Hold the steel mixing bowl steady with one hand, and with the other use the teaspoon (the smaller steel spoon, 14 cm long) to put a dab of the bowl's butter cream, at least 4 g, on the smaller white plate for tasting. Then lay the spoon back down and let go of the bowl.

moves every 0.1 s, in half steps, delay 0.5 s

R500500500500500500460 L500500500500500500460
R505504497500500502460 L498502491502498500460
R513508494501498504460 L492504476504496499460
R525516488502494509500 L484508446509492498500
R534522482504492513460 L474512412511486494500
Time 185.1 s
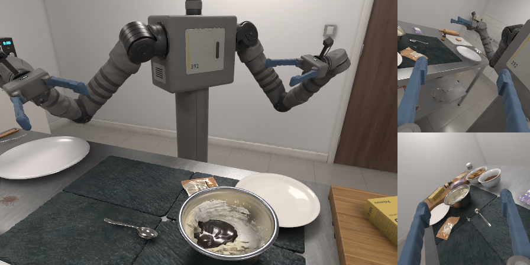C525 R424547383574512434434534433124e384588492 L567546467407507463462473589124e604598548

R543532476505490519460 L465518382516480493460e489496427
R552538471506490522460 L461522360520474492461e484494412
R559546468505488525460 L459526350524472492500e481490405
R564550465507486530460 L460528346524470492500e481484405
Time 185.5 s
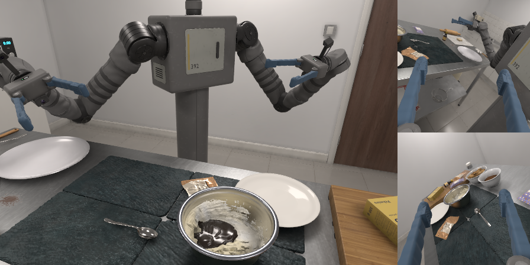C525 R426548382575514435434533432098e383588491 L566546464408508461460471587108e604598546

R566554462506484532460 L461528348524470490500e479480407
R564556461508482534477 L465530351522470490500e477476406
R562556461508482534500 L466530355522470490500e473472407
R558554462508482534500 L468532358524470490500e470470409
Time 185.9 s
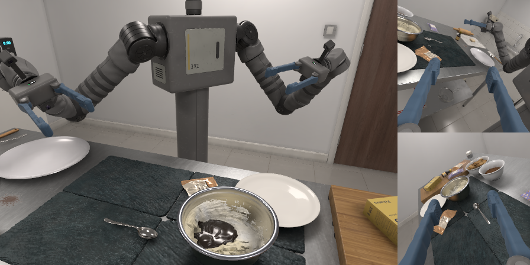C525 R434554377576525440435527429073e379583486 L560550442414517452449464578066e602596532

R554554461508484534500 L469532362524470490500e468466411
R550552463508484534500 L471532364524470490500e464460410
R545550464508484532500 L472532369522470490500
R542548463506484532500 L473530373522470490500
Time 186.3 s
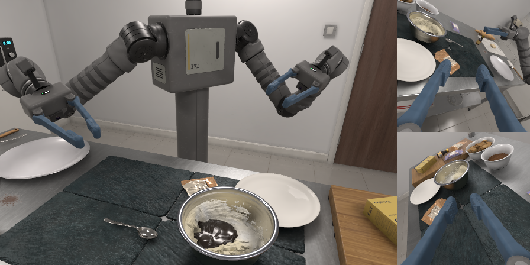C525 R445563370575542450439518423024e373574474 L553555416423529442436457564046e599592516

R535546464506484532500 L474532377524470490500e478436421
R531546465506484532500 L476530379524470490500e494420424
R526548468507486530500 L477532384524470490500e503406427
R521550473505486525500 L478530388522470490500e494400426
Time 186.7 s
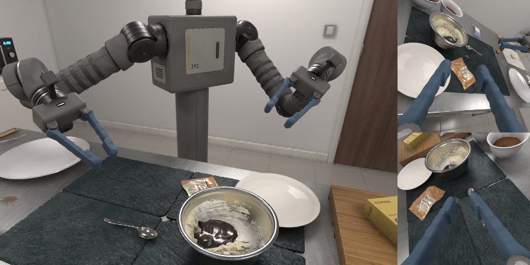C525 R455573364570559460444510417024e370561458 L548561393435541436425453546046e593586500

R512550478504490521500 L479532396522472490500e477404428
R507548485503492517500 L479534405520474492500e464408432
R504544491502494513500 L479536419518476493500e458420443
R503540496502496509500 L482538435514480492500e458434453
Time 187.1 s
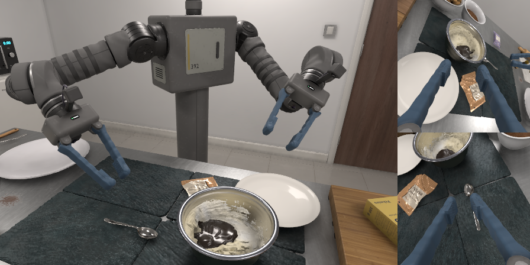C525 R461581358561573469452504413024e371546443 L544566372448554434416452526046e590573486

R500532498501498506500 L484534454509486494500e465452467
R500524500 L489526470507490497500e475468479
R500516500500498502500 L495516483
hold
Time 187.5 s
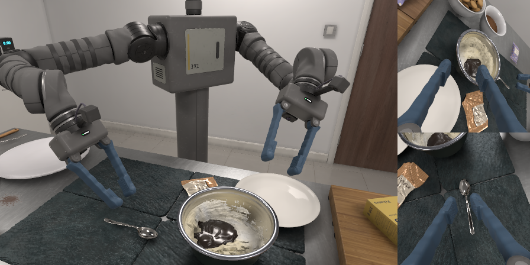C525 R463589355554580474457501410024e373534435 L540572355461565434411454507046e585556474

hold
hold
R500502500 L500502500
R502508498 L499506496
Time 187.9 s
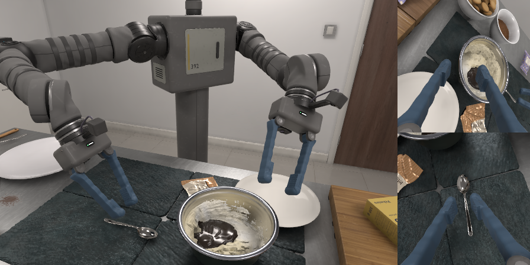C525 R463594354552582475458500409024e374530433 L538577349467569435410456499046e580550470

R505518497 L496514489
R507530493 L492524480
R510540492 L487532473
R507542493 L487534469e461480482
R507536497 L486532467
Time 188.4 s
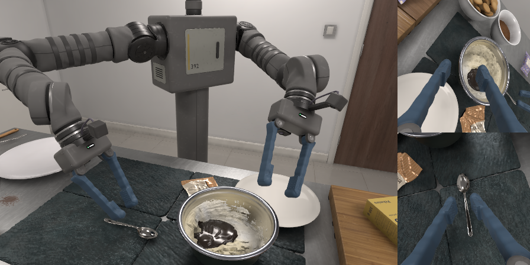C525 R463595354552582476458500409024e375529433 L538577348467569435410456499046e580550469

R504526499 L487530469
R502516498 L487528473
L490522480
L492516486
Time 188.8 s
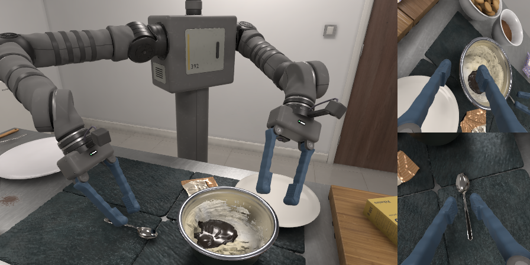C525 R464600353552582476458500409024e378521428 L536582345467569435410456499046e574548467

hold
L499504496
hold
hold
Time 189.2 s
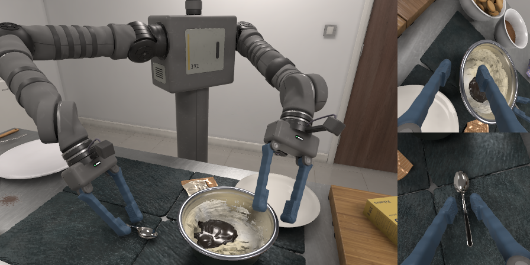C525 R465604353552582476458500409024e379519426 L534587340467569435410455499046e566545464

hold
R500502500500500500490 L500500500500500498460
R500502500500500500490 L500500500500500498460
R500502500500500500490 L500500500500500500460
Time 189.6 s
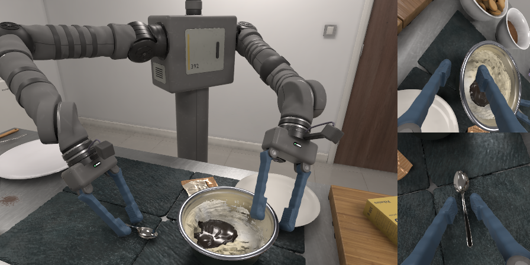C525 R465604353552582476458500409024e379519426 L533588339467569435410456499046e564544464

hold
R500502500500500500484 L500500500500500500472
L500500500
hold
hold
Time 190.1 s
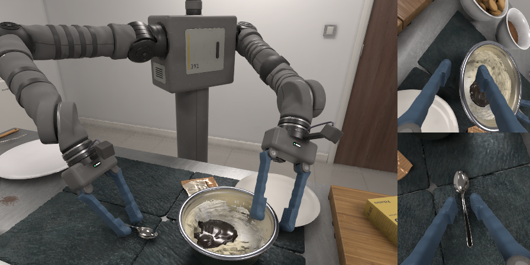C525 R465604353552582476458500409023e379519426 L533588338468569435410456498039e563544464

hold
hold
R500496500
R500488500
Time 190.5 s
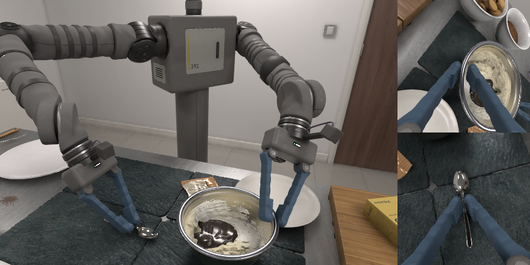C525 R465604353552582476458500409005e379519426 L533588338467569435410456499011e564544464

R500470502500502502500
R502452502502506502500
R505426505503510507500
R511406508506516509500
R517398509510520512500
R524406511512524514500
R539424509515528517500
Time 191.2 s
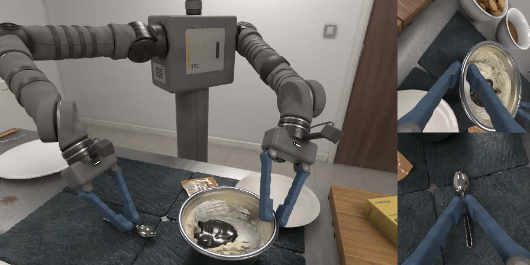C525 R465601353551582475457500410004e378520428 L533588338467569435410456499011e564544464

R553442510517530519500
R563458510519532520500
R570464509521534520500
R572466507521534520500e621408453
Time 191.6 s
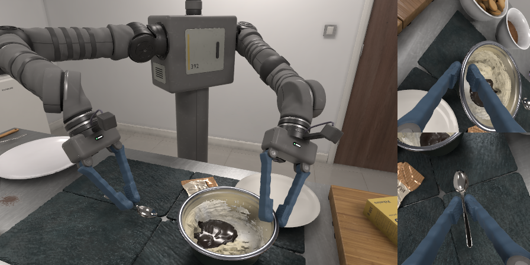C525 R467586354545586474449501414005e379515428 L533588338467569435410456499011e564544464

R572466505521534520500
R572470505521534518500
R573476503521532518500
R571490501524532515500
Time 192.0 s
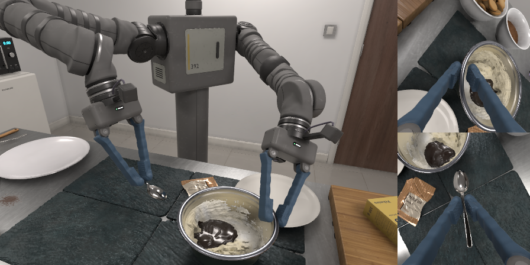C525 R475576356530592476434502425005e394492420 L533588338467569435410456499011e564544464

R570502497528530513500
R566514494531530510500
R567520492531528510500
R565524492531528508500e609546463
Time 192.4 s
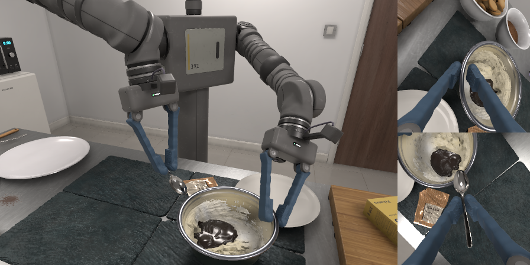C525 R487570357514598483419501441005e416480413 L533588338467569435410456499011e564544464

R560524493529526508500e587572459
R550520495524520504500e558582462
R533516496516516503500e532574471
R517510497508510501500e515546483
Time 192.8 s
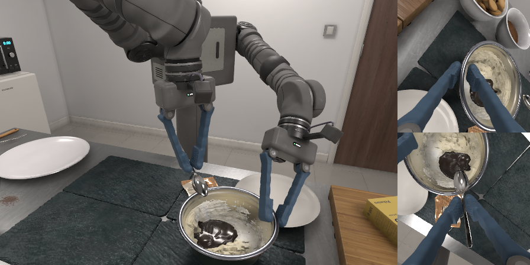C525 R499571356504600499410503457005e438480407 L533588338467569435410456499011e564544464

hold
hold
R500500500500500500500
hold
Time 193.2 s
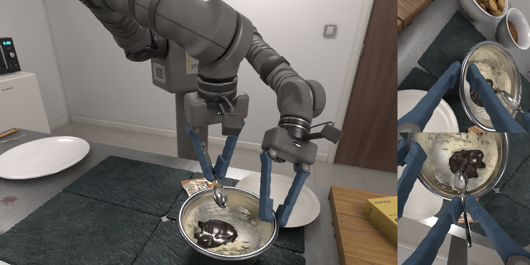C525 R509575355500599515404505471005e450492401 L533588338467569435410456499011e564544464

hold
R502502500502506498500
R504504499503512496500
R508510500505524495500
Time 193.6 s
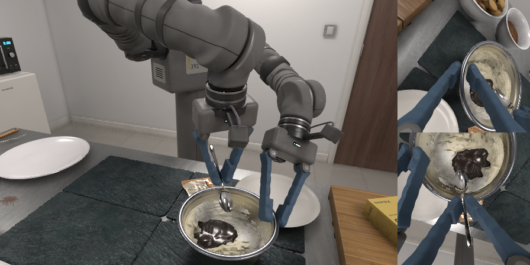C525 R511576355500598517404505474005e450495400 L533588338467569435410456499011e564544464

R513514498505532493500
R514518499506540491500
R515518497508544489500e486508497
R515520497508544489500e486504499
R517518495508544489500e488502500
R517518495506544489500e484504499
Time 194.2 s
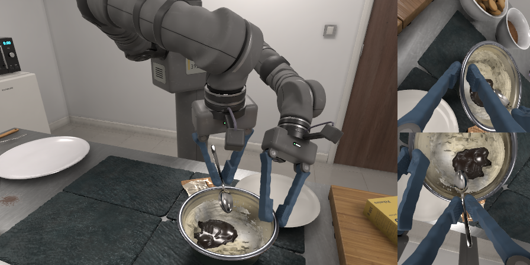C525 R512577355504598519402507483005e450496399 L533588339467569435410456499011e564544464

R516518493506546489500e480504498
R514518492506546489500e480506500
R514518490508544489500e480506498
R514520492506540491500e484506499
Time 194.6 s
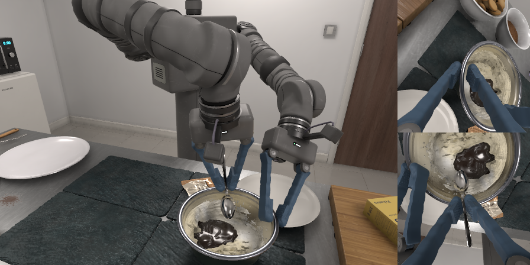C525 R514580355514597521401513509005e448498399 L533588339467569435410456499011e564544464

R510524490505532493500e490504498
R504528491501522496500e500502500
R500532488e510500500
R498532487496504499500e516498499
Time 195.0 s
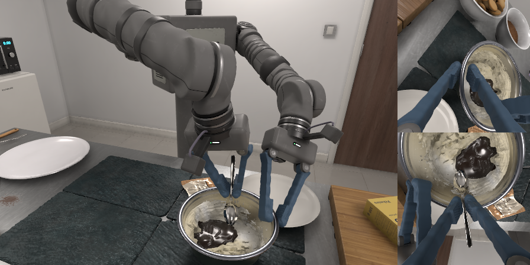C525 R517583354524595520407517532005e445498399 L533588339467569435410456499011e564544464

R495532485494500501500e518498499
R493526482489498504500e514496501
R490520480484498507500
R488514477482496511500
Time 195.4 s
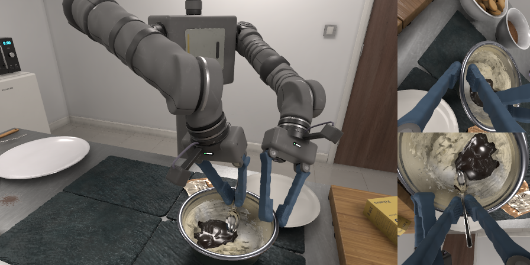C525 R519587352533593517417520552005e444499398 L533588338467569435410456499011e564544464

R486510477479494514500
R486510475477492516500
R486510475476492518500e515488505
R486510477474492520500e508494501
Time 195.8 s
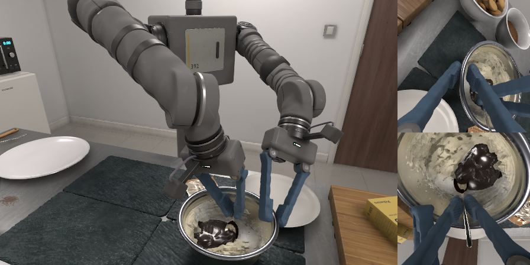C525 R518592349532594513417521551005e446498398 L533588338467569435410456499011e564544464

R488508477472492519500e504494503
R491502482470494519500e501486504
R493496484466496516500e499482506
R496488487467498512500e497476507
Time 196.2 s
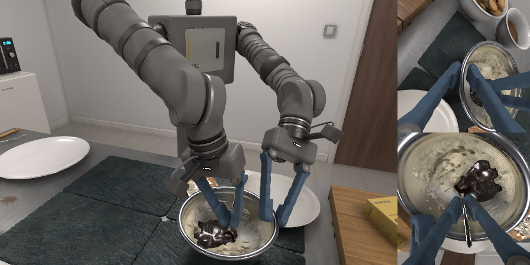C525 R515595345524597502413520545005e449495399 L533588338467569435410456499011e564544464

R498484491470500509500e494476509
R499478496475500505500e494472511
R498472498479500502500e490472512
R497462504486496499500e474478509
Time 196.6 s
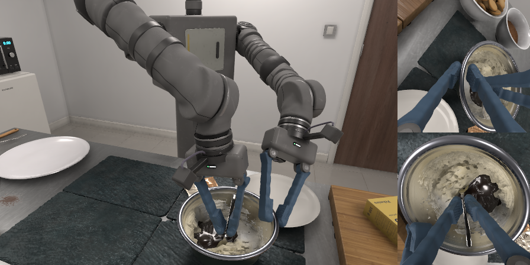C525 R513596342513598487409517539005e449494400 L533588338467569435410456499011e564544464

R497454507493492497500e456486508
R493446517497488495500e441486509
R487444526499484494500e436480514
R483442536499482494500
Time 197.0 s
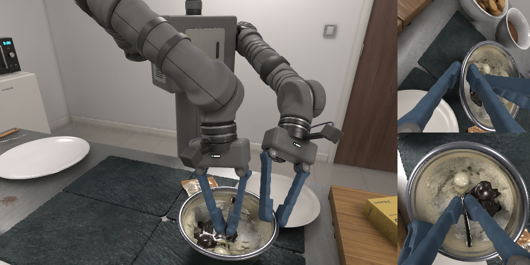C525 R513593340508595470408519535005e448489402 L533588338467569435410456499011e564544464

R482442541497480493500
R483452537499482496500
R487466528498488498500
R493482515500492500500
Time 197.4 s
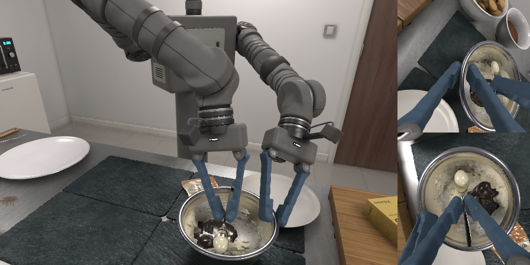C525 R512585342512593466407522529005e439486403 L533588338467569435410456499011e564544464

hold
hold
hold
hold
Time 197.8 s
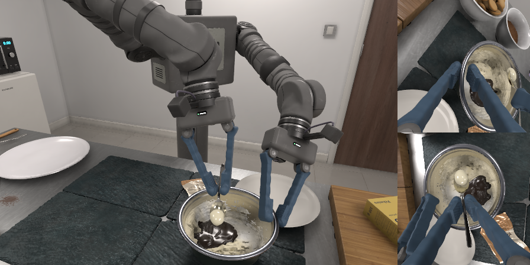C525 R509576348519592466405526519005e429482407 L533588339467569435410456499011e564544464

hold
hold
hold
R506498513503504496500
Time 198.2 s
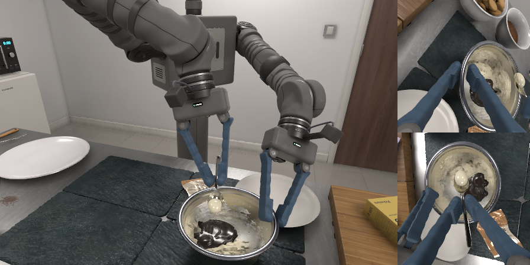C525 R508574349519592466405526516005e428481408 L533588339467569435410456499011e564544464

R513494529505508493500
R526488556510514488500
R536484578515520483500
R548486592518524479500
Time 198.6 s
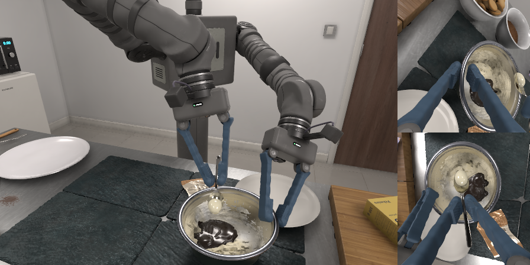C525 R508574349519592466405526516005e428481408 L533588339467569435410456499011e564544464

R553488597521526477500e495498503
R560498595522528478500e505504497
R563506589524528478500e512510492
R563514575525528476500
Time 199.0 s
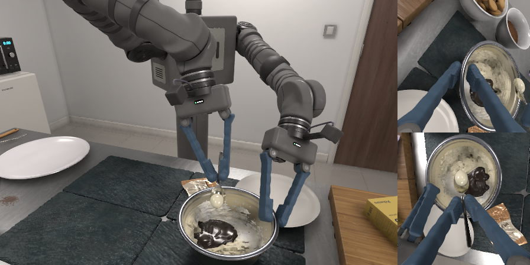C525 R511573355522592468407530523005e427480409 L533588338467569435410456499011e564544464

R558520562525526474500
R548526546525526474500
R540528534528526473500
R538530525528524473500
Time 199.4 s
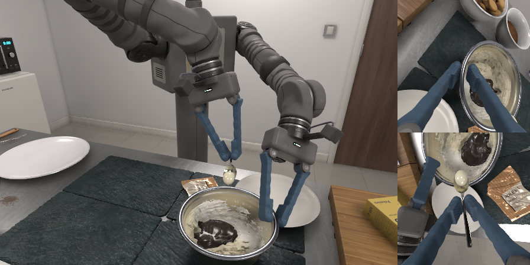C525 R520571372529592475417538541005e427479409 L533588339467569435410456499011e564544464

R534530523528524471500
R533530518528524473500
R531530518528524473500
R528532515528524473500e492536488
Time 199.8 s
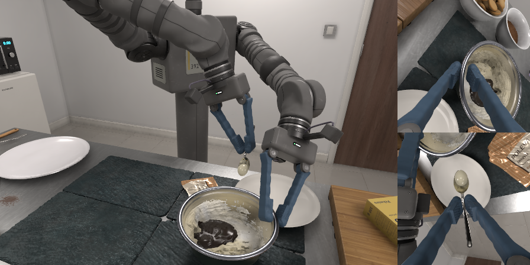C525 R530575382539591483431541559005e429484406 L533588339467569435410456499011e564544464

R526532513528524473500e496528491
R521532510525520474500e499520494
R515530509523516476500e495524493
R507526505516508479500e487532493
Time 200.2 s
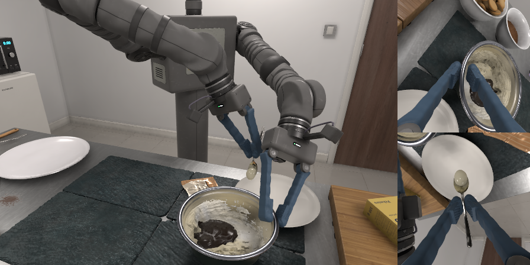C525 R536580386551585491447540575005e427492403 L533588339467569435410456499011e564544464

R500522502512502482500e476538496
R496518499507500487500
R496512497504498491500
Re490512500
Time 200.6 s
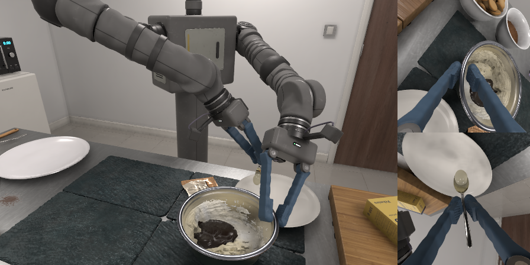C525 R541586388563578496464533587005e426496402 L533588339467569435410456499011e564544464

hold
R502500502e508486501
R506500503e514482501
R509498504e518480499
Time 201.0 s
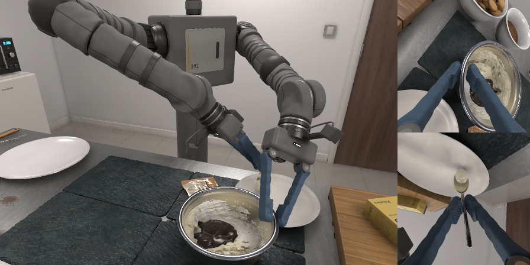C525 R541589389570571500469531590005e423502401 L533588339467569435410456499011e564544464

R511496504e520480500
R513494505
R515494505
R515490505
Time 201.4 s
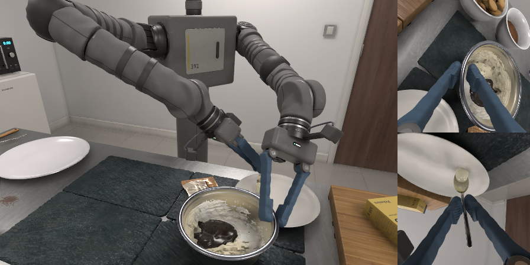C525 R541590389571570501469531590005e424502401 L533588339467569435410456499011e564544464

R513486505
R509484504
R506488503
R504492501
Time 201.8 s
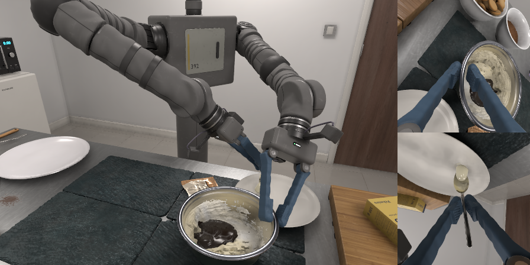C525 R543589389571570501469531590005e427499401 L533588338467569435410456499011e564544464

hold
hold
hold
hold
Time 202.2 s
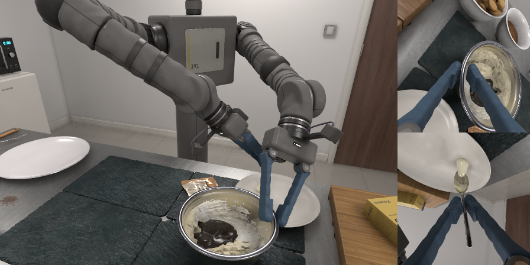C525 R545587390571570501469531590005e429496401 L533588339467569435410456499011e564544464

hold
hold
hold
hold
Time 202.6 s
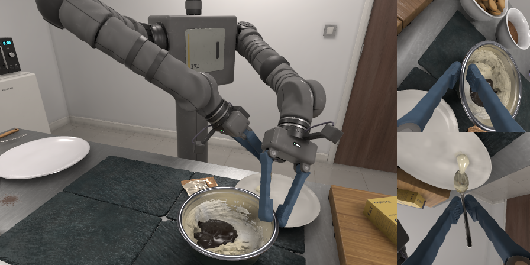C525 R545586390571570501469531590005e429496401 L533588339467569435410456499011e564544464

R498494502496498499500
R495486505494496501500
R489474506487494502500
R479462502485490505500
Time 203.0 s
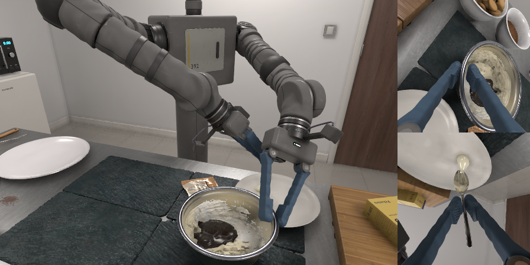C525 R545586390571570501469531590005e429496401 L533588339467569435410456499011e564544464

R462454487484482509500
R445450469485476515500
R430448450486470518500
R420450440488468522500
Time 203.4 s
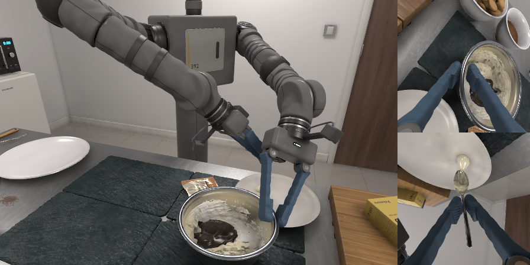C525 R545585391571570500468533589005e429493402 L533588338467569435410456499011e564544464

R415454431490466522500e469496514
R416458427489464524500
R427472421491466525500
R438488417491468527500
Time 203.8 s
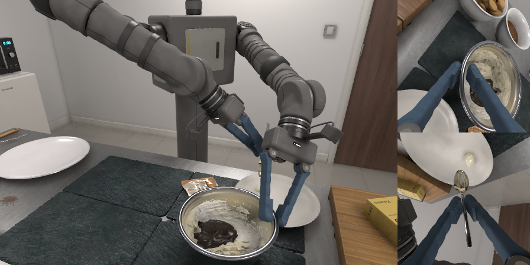C525 R538577387567574500457539581005e419494405 L533588338467569435410456499011e564544464

R455510412493470527500
R468528411493474527500
R483542417496478524500
R493550429496484520500
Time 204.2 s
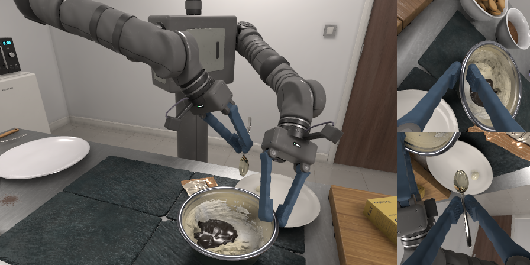C525 R523570376556582507437537568005e415493407 L533588339467569435410456499011e564544464

R505556450501492514500
R516560468504500509500
R519560483505504505500
R518556491504504503500
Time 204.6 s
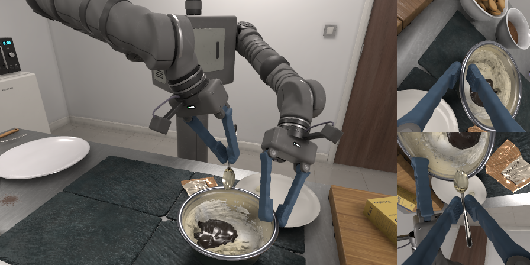C525 R516571361541590513421529554005e428492403 L533588339467569435410456499011e564544464

R510548492e532512494
R504542489e529502497
R499536486496502501500e524496500
R495530485493500503500e516496501
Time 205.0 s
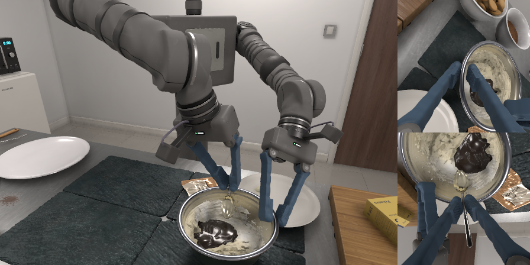C525 R516579353534593516416522550005e438496400 L533588339467569435410456499011e564544464

R491524482489500506500e508496501
R490518480484498507500
R488514477480496510500
R486512475479494512500
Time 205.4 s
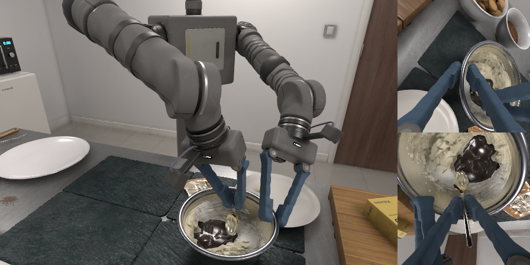C525 R518589351533593517417520552005e445499398 L533588338467569435410456499011e564544464

R486510475479492516500
R486510475476490518500e520484504
R488510477474490520500e513486505
R488508479472492519500e506490503
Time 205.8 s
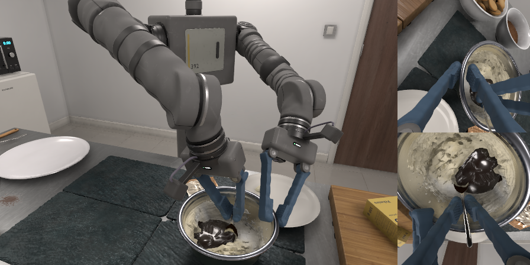C525 R517593348530595510416521550005e446498399 L533588339467569435410456499011e564544464

R491502482470496519500e499484504
R495494485466498516500e497480507
R496488487467500512500e494476509
R498482491470500509500e494474509
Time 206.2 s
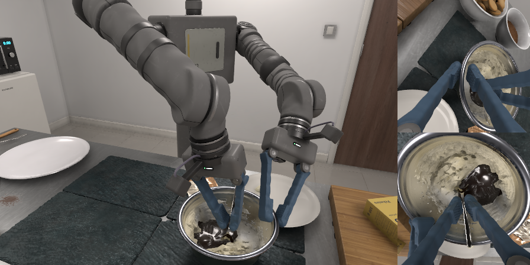C525 R515595344520598499412519543005e449496399 L533588339467569435410456499011e564544464

R499478496475500505500
R500472500479498502500
R497464504486494497500e474476509
R495454507493492497500e457482510
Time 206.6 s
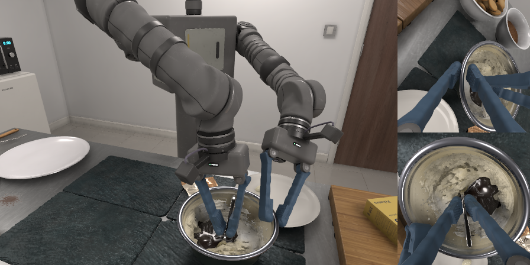C525 R513595341510598481409517537005e449493400 L533588338467569435410456499011e564544464

R491446517497488493500e445480512
R489444526499484494500
R485440536499482494500
R482442541499480496500
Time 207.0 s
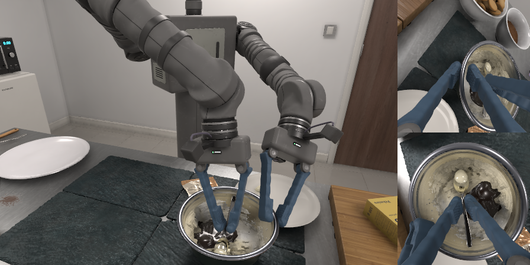C525 R513591340508594467408520534005e447488402 L533588339467569435410456499011e564544464

R483452537499484496500
R487468528498488498500
R493482515500492498500
R497492506
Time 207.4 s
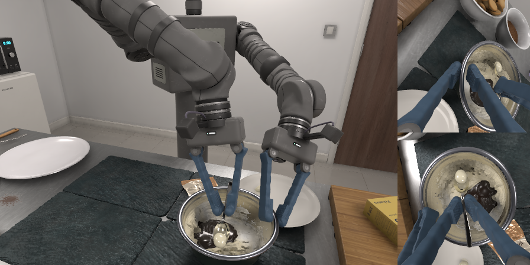C525 R511582343514593465407524527005e437483405 L533588339467569435410456499011e564544464

hold
hold
hold
hold
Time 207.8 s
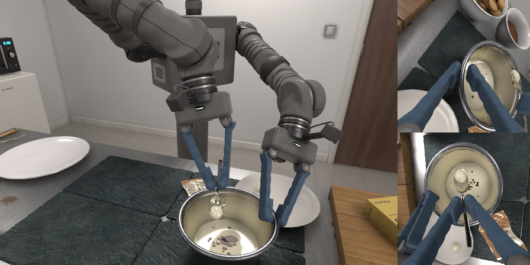C525 R509575349519592465405526518005e429480408 L533588339467569435410456499011e564544464

hold
hold
R506498513502504498500
R514494531505508495500
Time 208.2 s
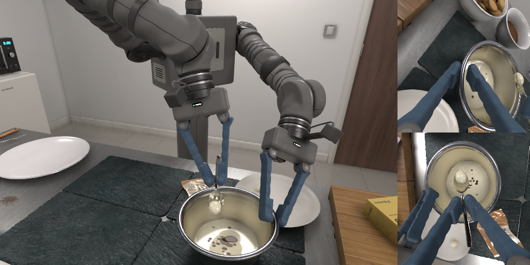C525 R508574350520592466405527516005e429480408 L533588339467569435410456499011e564544464

R528488558510514488500
R538484580515520483500
R549484595521526477500
R557490598521528475500e495498503
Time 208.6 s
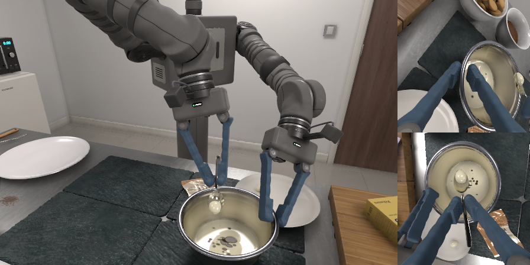C525 R508574350520592466405527517005e429480408 L533588339467569435410456499011e564544464

R563498595523528476500e503504496
R565508589523528476500e512510492
R563514575525528476500e513516486
R558520562527528475500
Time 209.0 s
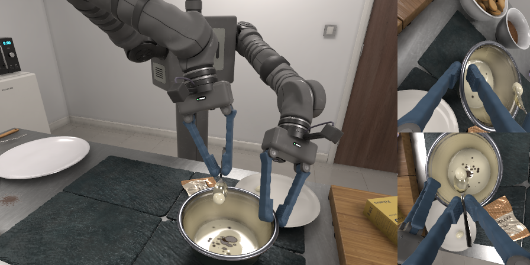C525 R513572360524592470409532527005e428478410 L533588339467569435410456499011e564544464

R551524544528526473500
R547526533528526473500
R544526527528524471500
R542528524530524471500
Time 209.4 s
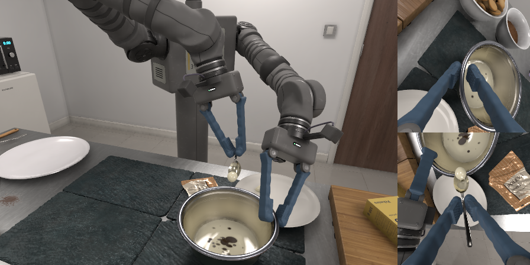C525 R524572376532592477421539547005e429478409 L533588339467569435410456499011e564544464

R539532522530524471500
R537534519529524473500
R536536517528526473500
R532536516528524473500e500534488
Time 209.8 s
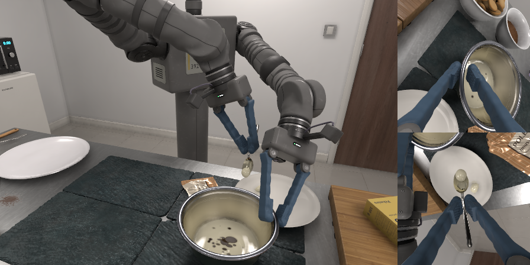C525 R533576384543589485436541565005e430485406 L533588339467569435410456499011e564544464

R524536513523520474500e502524490
R515532509521512477500e499522494
R507526505514506480500e487530493
R498520500509500483500e477538494
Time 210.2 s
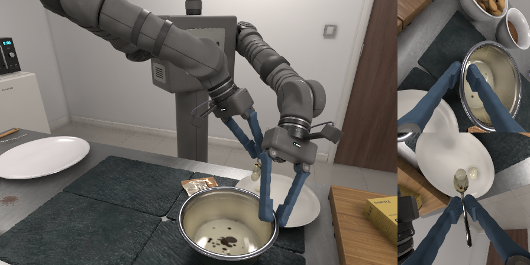C525 R540581388555583493453537580005e429493402 L533588339467569435410456499011e564544464

R496514499505498487500e478532496
R496508497e486520499
R498504500e496504499
R500502500e504494501
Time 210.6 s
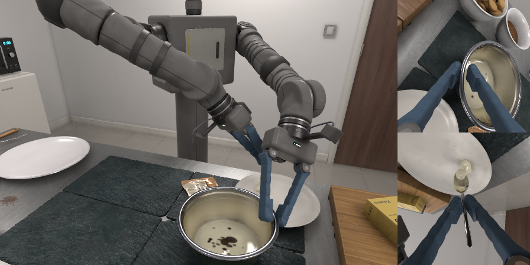C525 R544587390566575498467531589005e429498401 L533588339467569435410456499011e564544464

R504500503e512486500
R509498504e518484499
R511498504e520484500
R513496505e520486500
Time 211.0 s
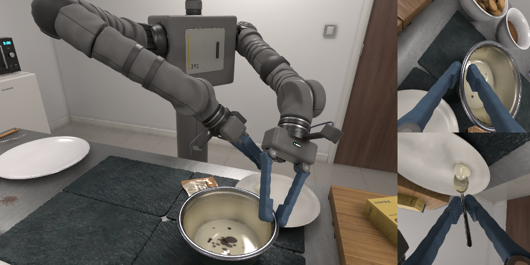C525 R543590389571570500469531590005e426502401 L533588339467569435410456499011e564544464

R515494505e518486499
R515490505e516486501
R511482506498498500500e513480505
R507474507496498501500e509472508
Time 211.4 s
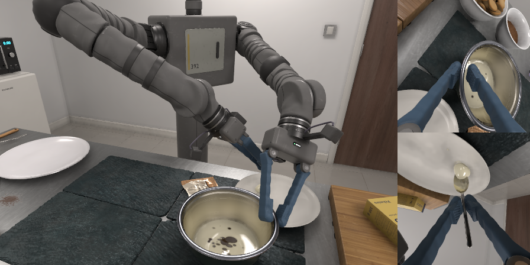C525 R544590390571570500469531590005e428499401 L533588339467569435410456499011e564544464

R500466508492496500500e506456513
R496462511487494502500e507448520
R492466509486492501500e507448520
R492474509487494502500e505458517
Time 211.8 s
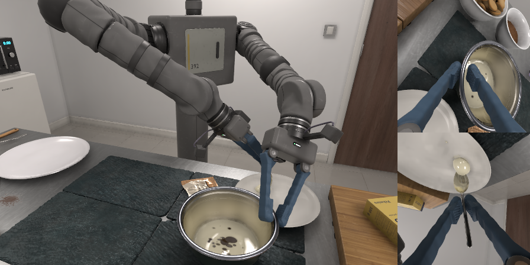C525 R547589391571570500469531590005e431497401 L533588339467569435410456499011e564544464

R495484503493496503500e502476511
R497494504498498502500e501490504
R500498500
hold
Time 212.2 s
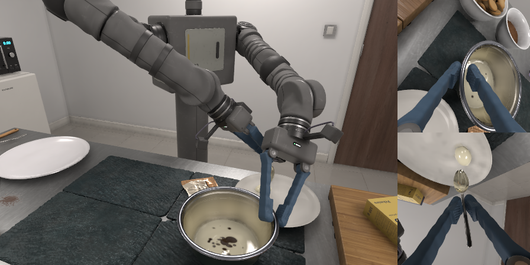C525 R547583392571570499467536587005e432489403 L533588338467569435410456499011e564544464

hold
R494500499496496501500
R486502497491490502500
R472504495485482505500
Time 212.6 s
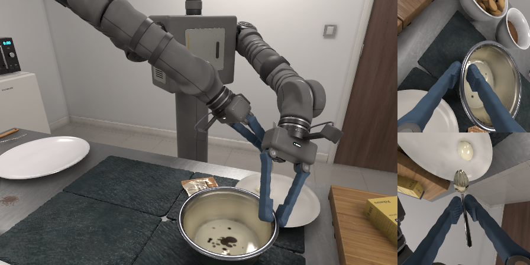C525 R546580393570571497464539585005e432486405 L533588339467569435410456499011e564544464

R461508493478476506500
R451510491474470507500
R447512488472468509500
R445512488470466509500
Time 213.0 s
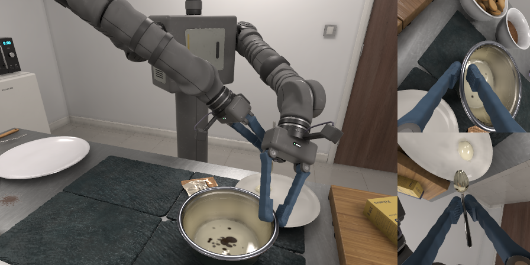C525 R545580393570571497463540584005e431486405 L533588339467569435410456499011e564544464

R443512487470466509500
R444512485470466509500
R442514483470466509500
R442514483470466511500
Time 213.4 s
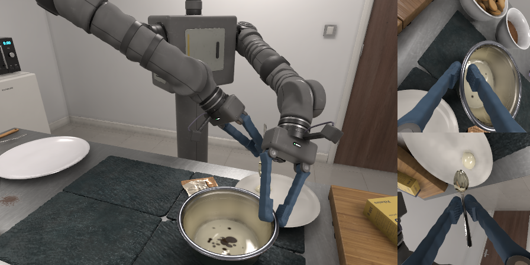C525 R539581391568573498450548572005e422492405 L533588339467569435410456499011e564544464

R440514483470466511500
R441514481470466511500e454522516
R441514479470466509500
R439516478470466509500
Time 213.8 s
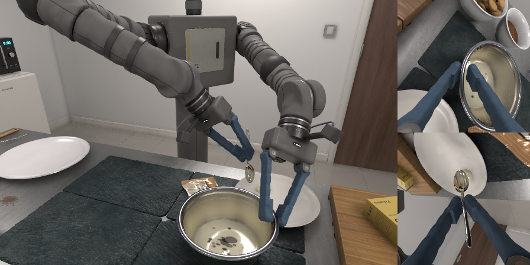C525 R529584389565576498435557551005e413496407 L533588339467569435410456499011e564544464

R439516478470466509500
R439516476470466511500
R440514474470466511500
R438516472470466511500
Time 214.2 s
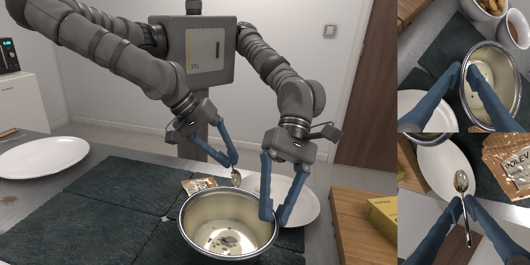C525 R519586386561579497424560525005e405499409 L533588339467569435410456499011e564544464

R438516470470466509500
R438516470470466509500
R439516468470466509500
R439516466470466509500
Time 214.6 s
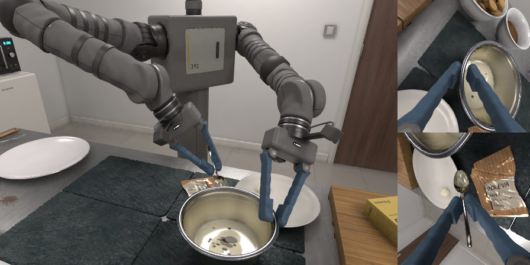C525 R508589382558581494418558498005e398503413 L533588339467569435410456499011e564544464

R440516464470466509500
R440514464470466511500
R440514462468466510500
R440514460470468509500
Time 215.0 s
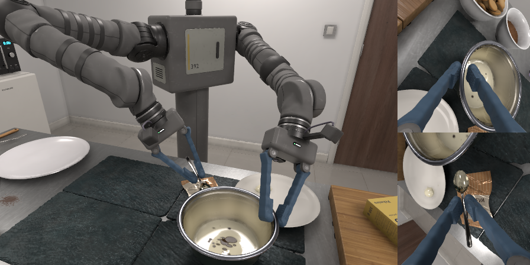C525 R498591377555583491419551471005e391507417 L533588339467569435410456499011e564544464

R443514459470468509500
R443514457470468509500
R445512457470466509500
R445512455470466509500
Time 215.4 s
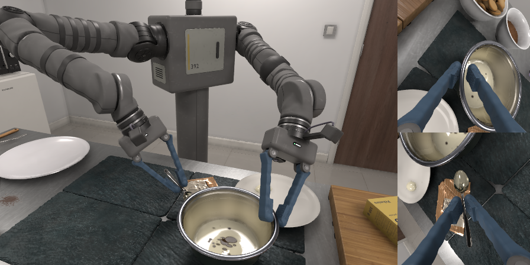C525 R487594371553584487425539447005e385512421 L533588339467569435410456499011e564544464

R445512455470468509500
R451510456470470509500
R454512461474472507500
R467516471480480507500
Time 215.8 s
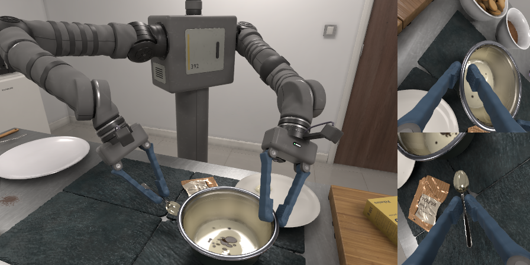C525 R477596364552583482436524427005e380517425 L533588339467569435410456499011e564544464

R479520482487488504500
R490524490
R497524495
R500520498
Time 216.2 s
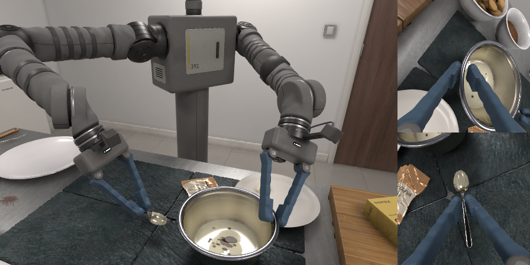C525 R468598356552582478451508413005e378521428 L533588339467569435410456499011e564544464

R500514500
R500508500
hold
R500502500500498500500
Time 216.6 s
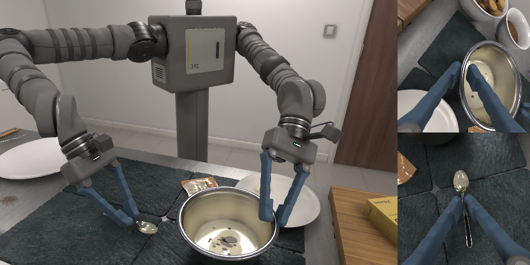C525 R465602353552582476457500410005e378521428 L533588339467569435410456499011e564544464

hold
hold
hold
R500500500500500500524
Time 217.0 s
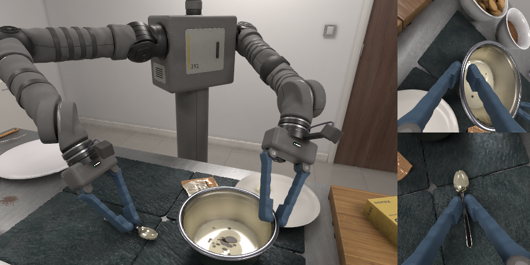C525 R465604353552582475457500410005e379521427 L533588339467569435410456499011e564544464

hold
hold
hold
hold
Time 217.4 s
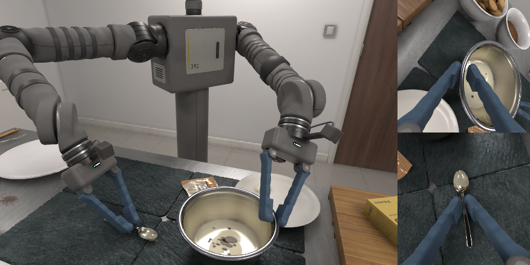C525 R465604353552582476458500409005e379521427 L533588339467569435410456499011e564544464

hold
hold
hold
hold
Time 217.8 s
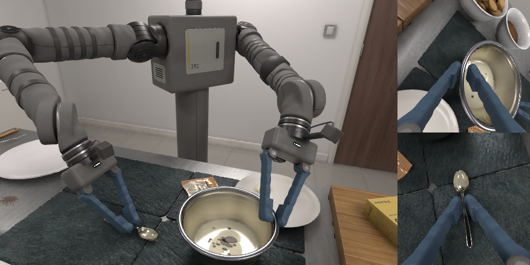C525 R465604353552582476458500409020e379521427 L533588339467569435410456499011e564544464

R500500500
R500494502
R498482502
R493468503
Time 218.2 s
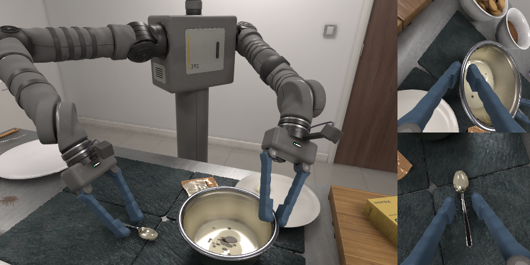C525 R465604353552582476458500409030e379521427 L533588339467569435410456499011e564544464

R491450502
R489440506
R489442504
R491456504
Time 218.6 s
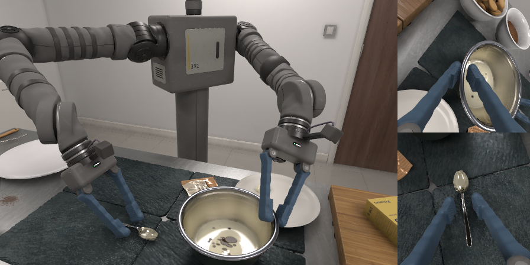C525 R464604353552582476458500409030e378521428 L533588339467569435410456499011e564544464

R496474501
hold
hold
R500500500
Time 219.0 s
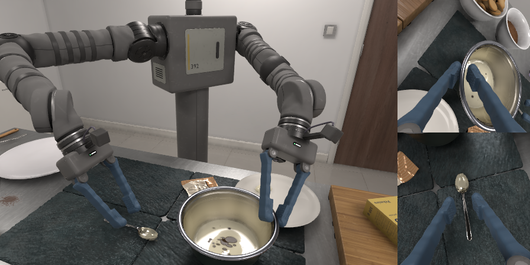C525 R463597354552582476458500409030e375526431 L533588339467569435410456499011e564544464

hold
R500500502500502500500 L500500500500500500535
R500494510500506500500e494512511
R498486520498510498500e487530524
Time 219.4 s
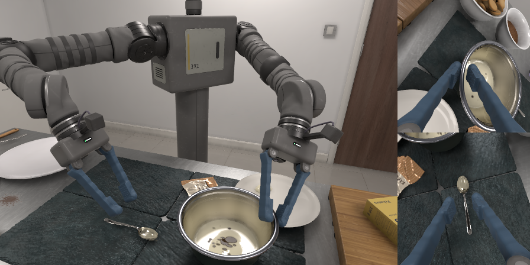C525 R462591354552582476458500409030e374530433 L533588339467569435410456499011e564544464

R497472540498520498500e477558547
R494458556497528495500
R491446570495536495500 L502498502
R488444575495540493500 L503494505
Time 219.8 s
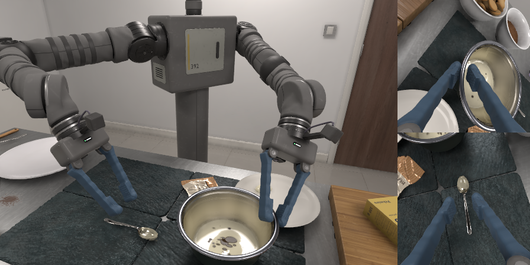C525 R462591354552582476458500409030e374530434 L533588339467569435410456499011e564544464

R488444575495542493500 L508486512
R491448572497538493500 L512476521
R494458556497530495500 L518464532
R495470540498522498500 L522454545
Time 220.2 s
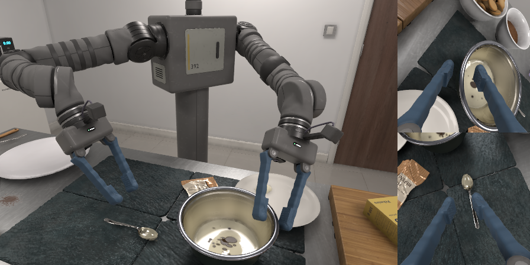C525 R462585361550580468447500415030e370542443 L533588339467569435410456499046e564544464

R498484522 L528442556
L533434565
L536428570
L534428569
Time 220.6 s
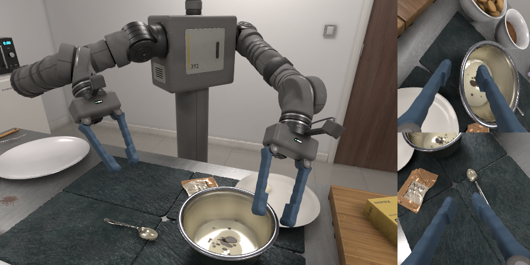C525 R459576374544577454428500430030e367551453 L535585341468569435410456499046e571546466

L528442556
L519458540
R500500500 L510476522
hold
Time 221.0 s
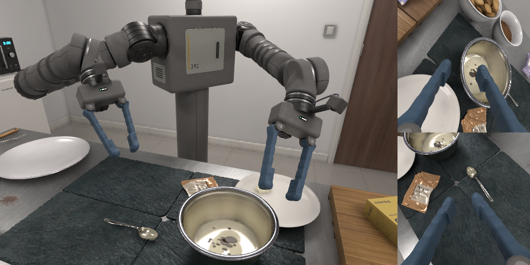C525 R459573378541576450423500436030e367552455 L539575350468568435410456498046e587547472

hold
hold
hold
hold
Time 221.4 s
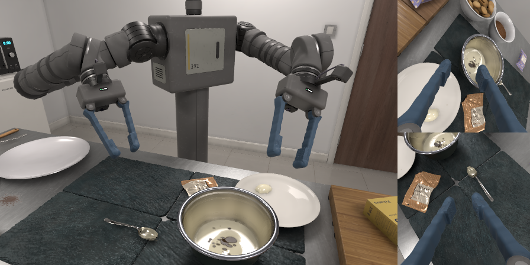C525 R459573378541577451423500436030e367552454 L544566360468569435410456499046e596546476

hold
hold
hold
hold
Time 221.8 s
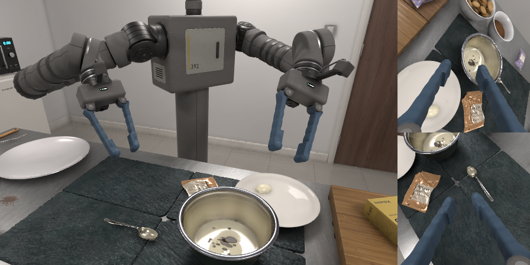C525 R459573378541577451424500436030e367552454 L544565360467569435410456499046e596545476

hold
hold
hold
hold
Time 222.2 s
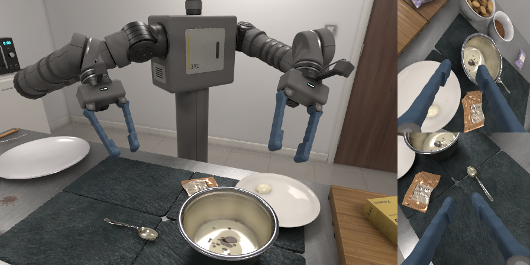C525 R459573378541577451424500436030e367552454 L544565360467569435410456499046e596545476

hold
hold
hold
hold
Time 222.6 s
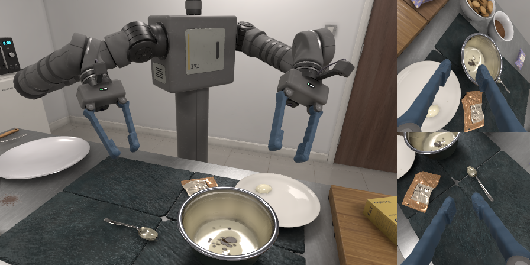C525 R459573378541577451424500436030e367552454 L544565360467569435410456499046e596545476

hold
hold
hold
hold
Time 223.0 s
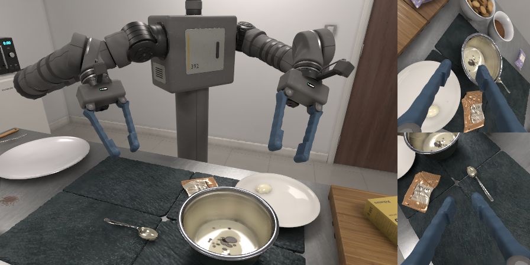C525 R459573378541577451424500436030e367552454 L544565360467569435410456499046e596545476

done
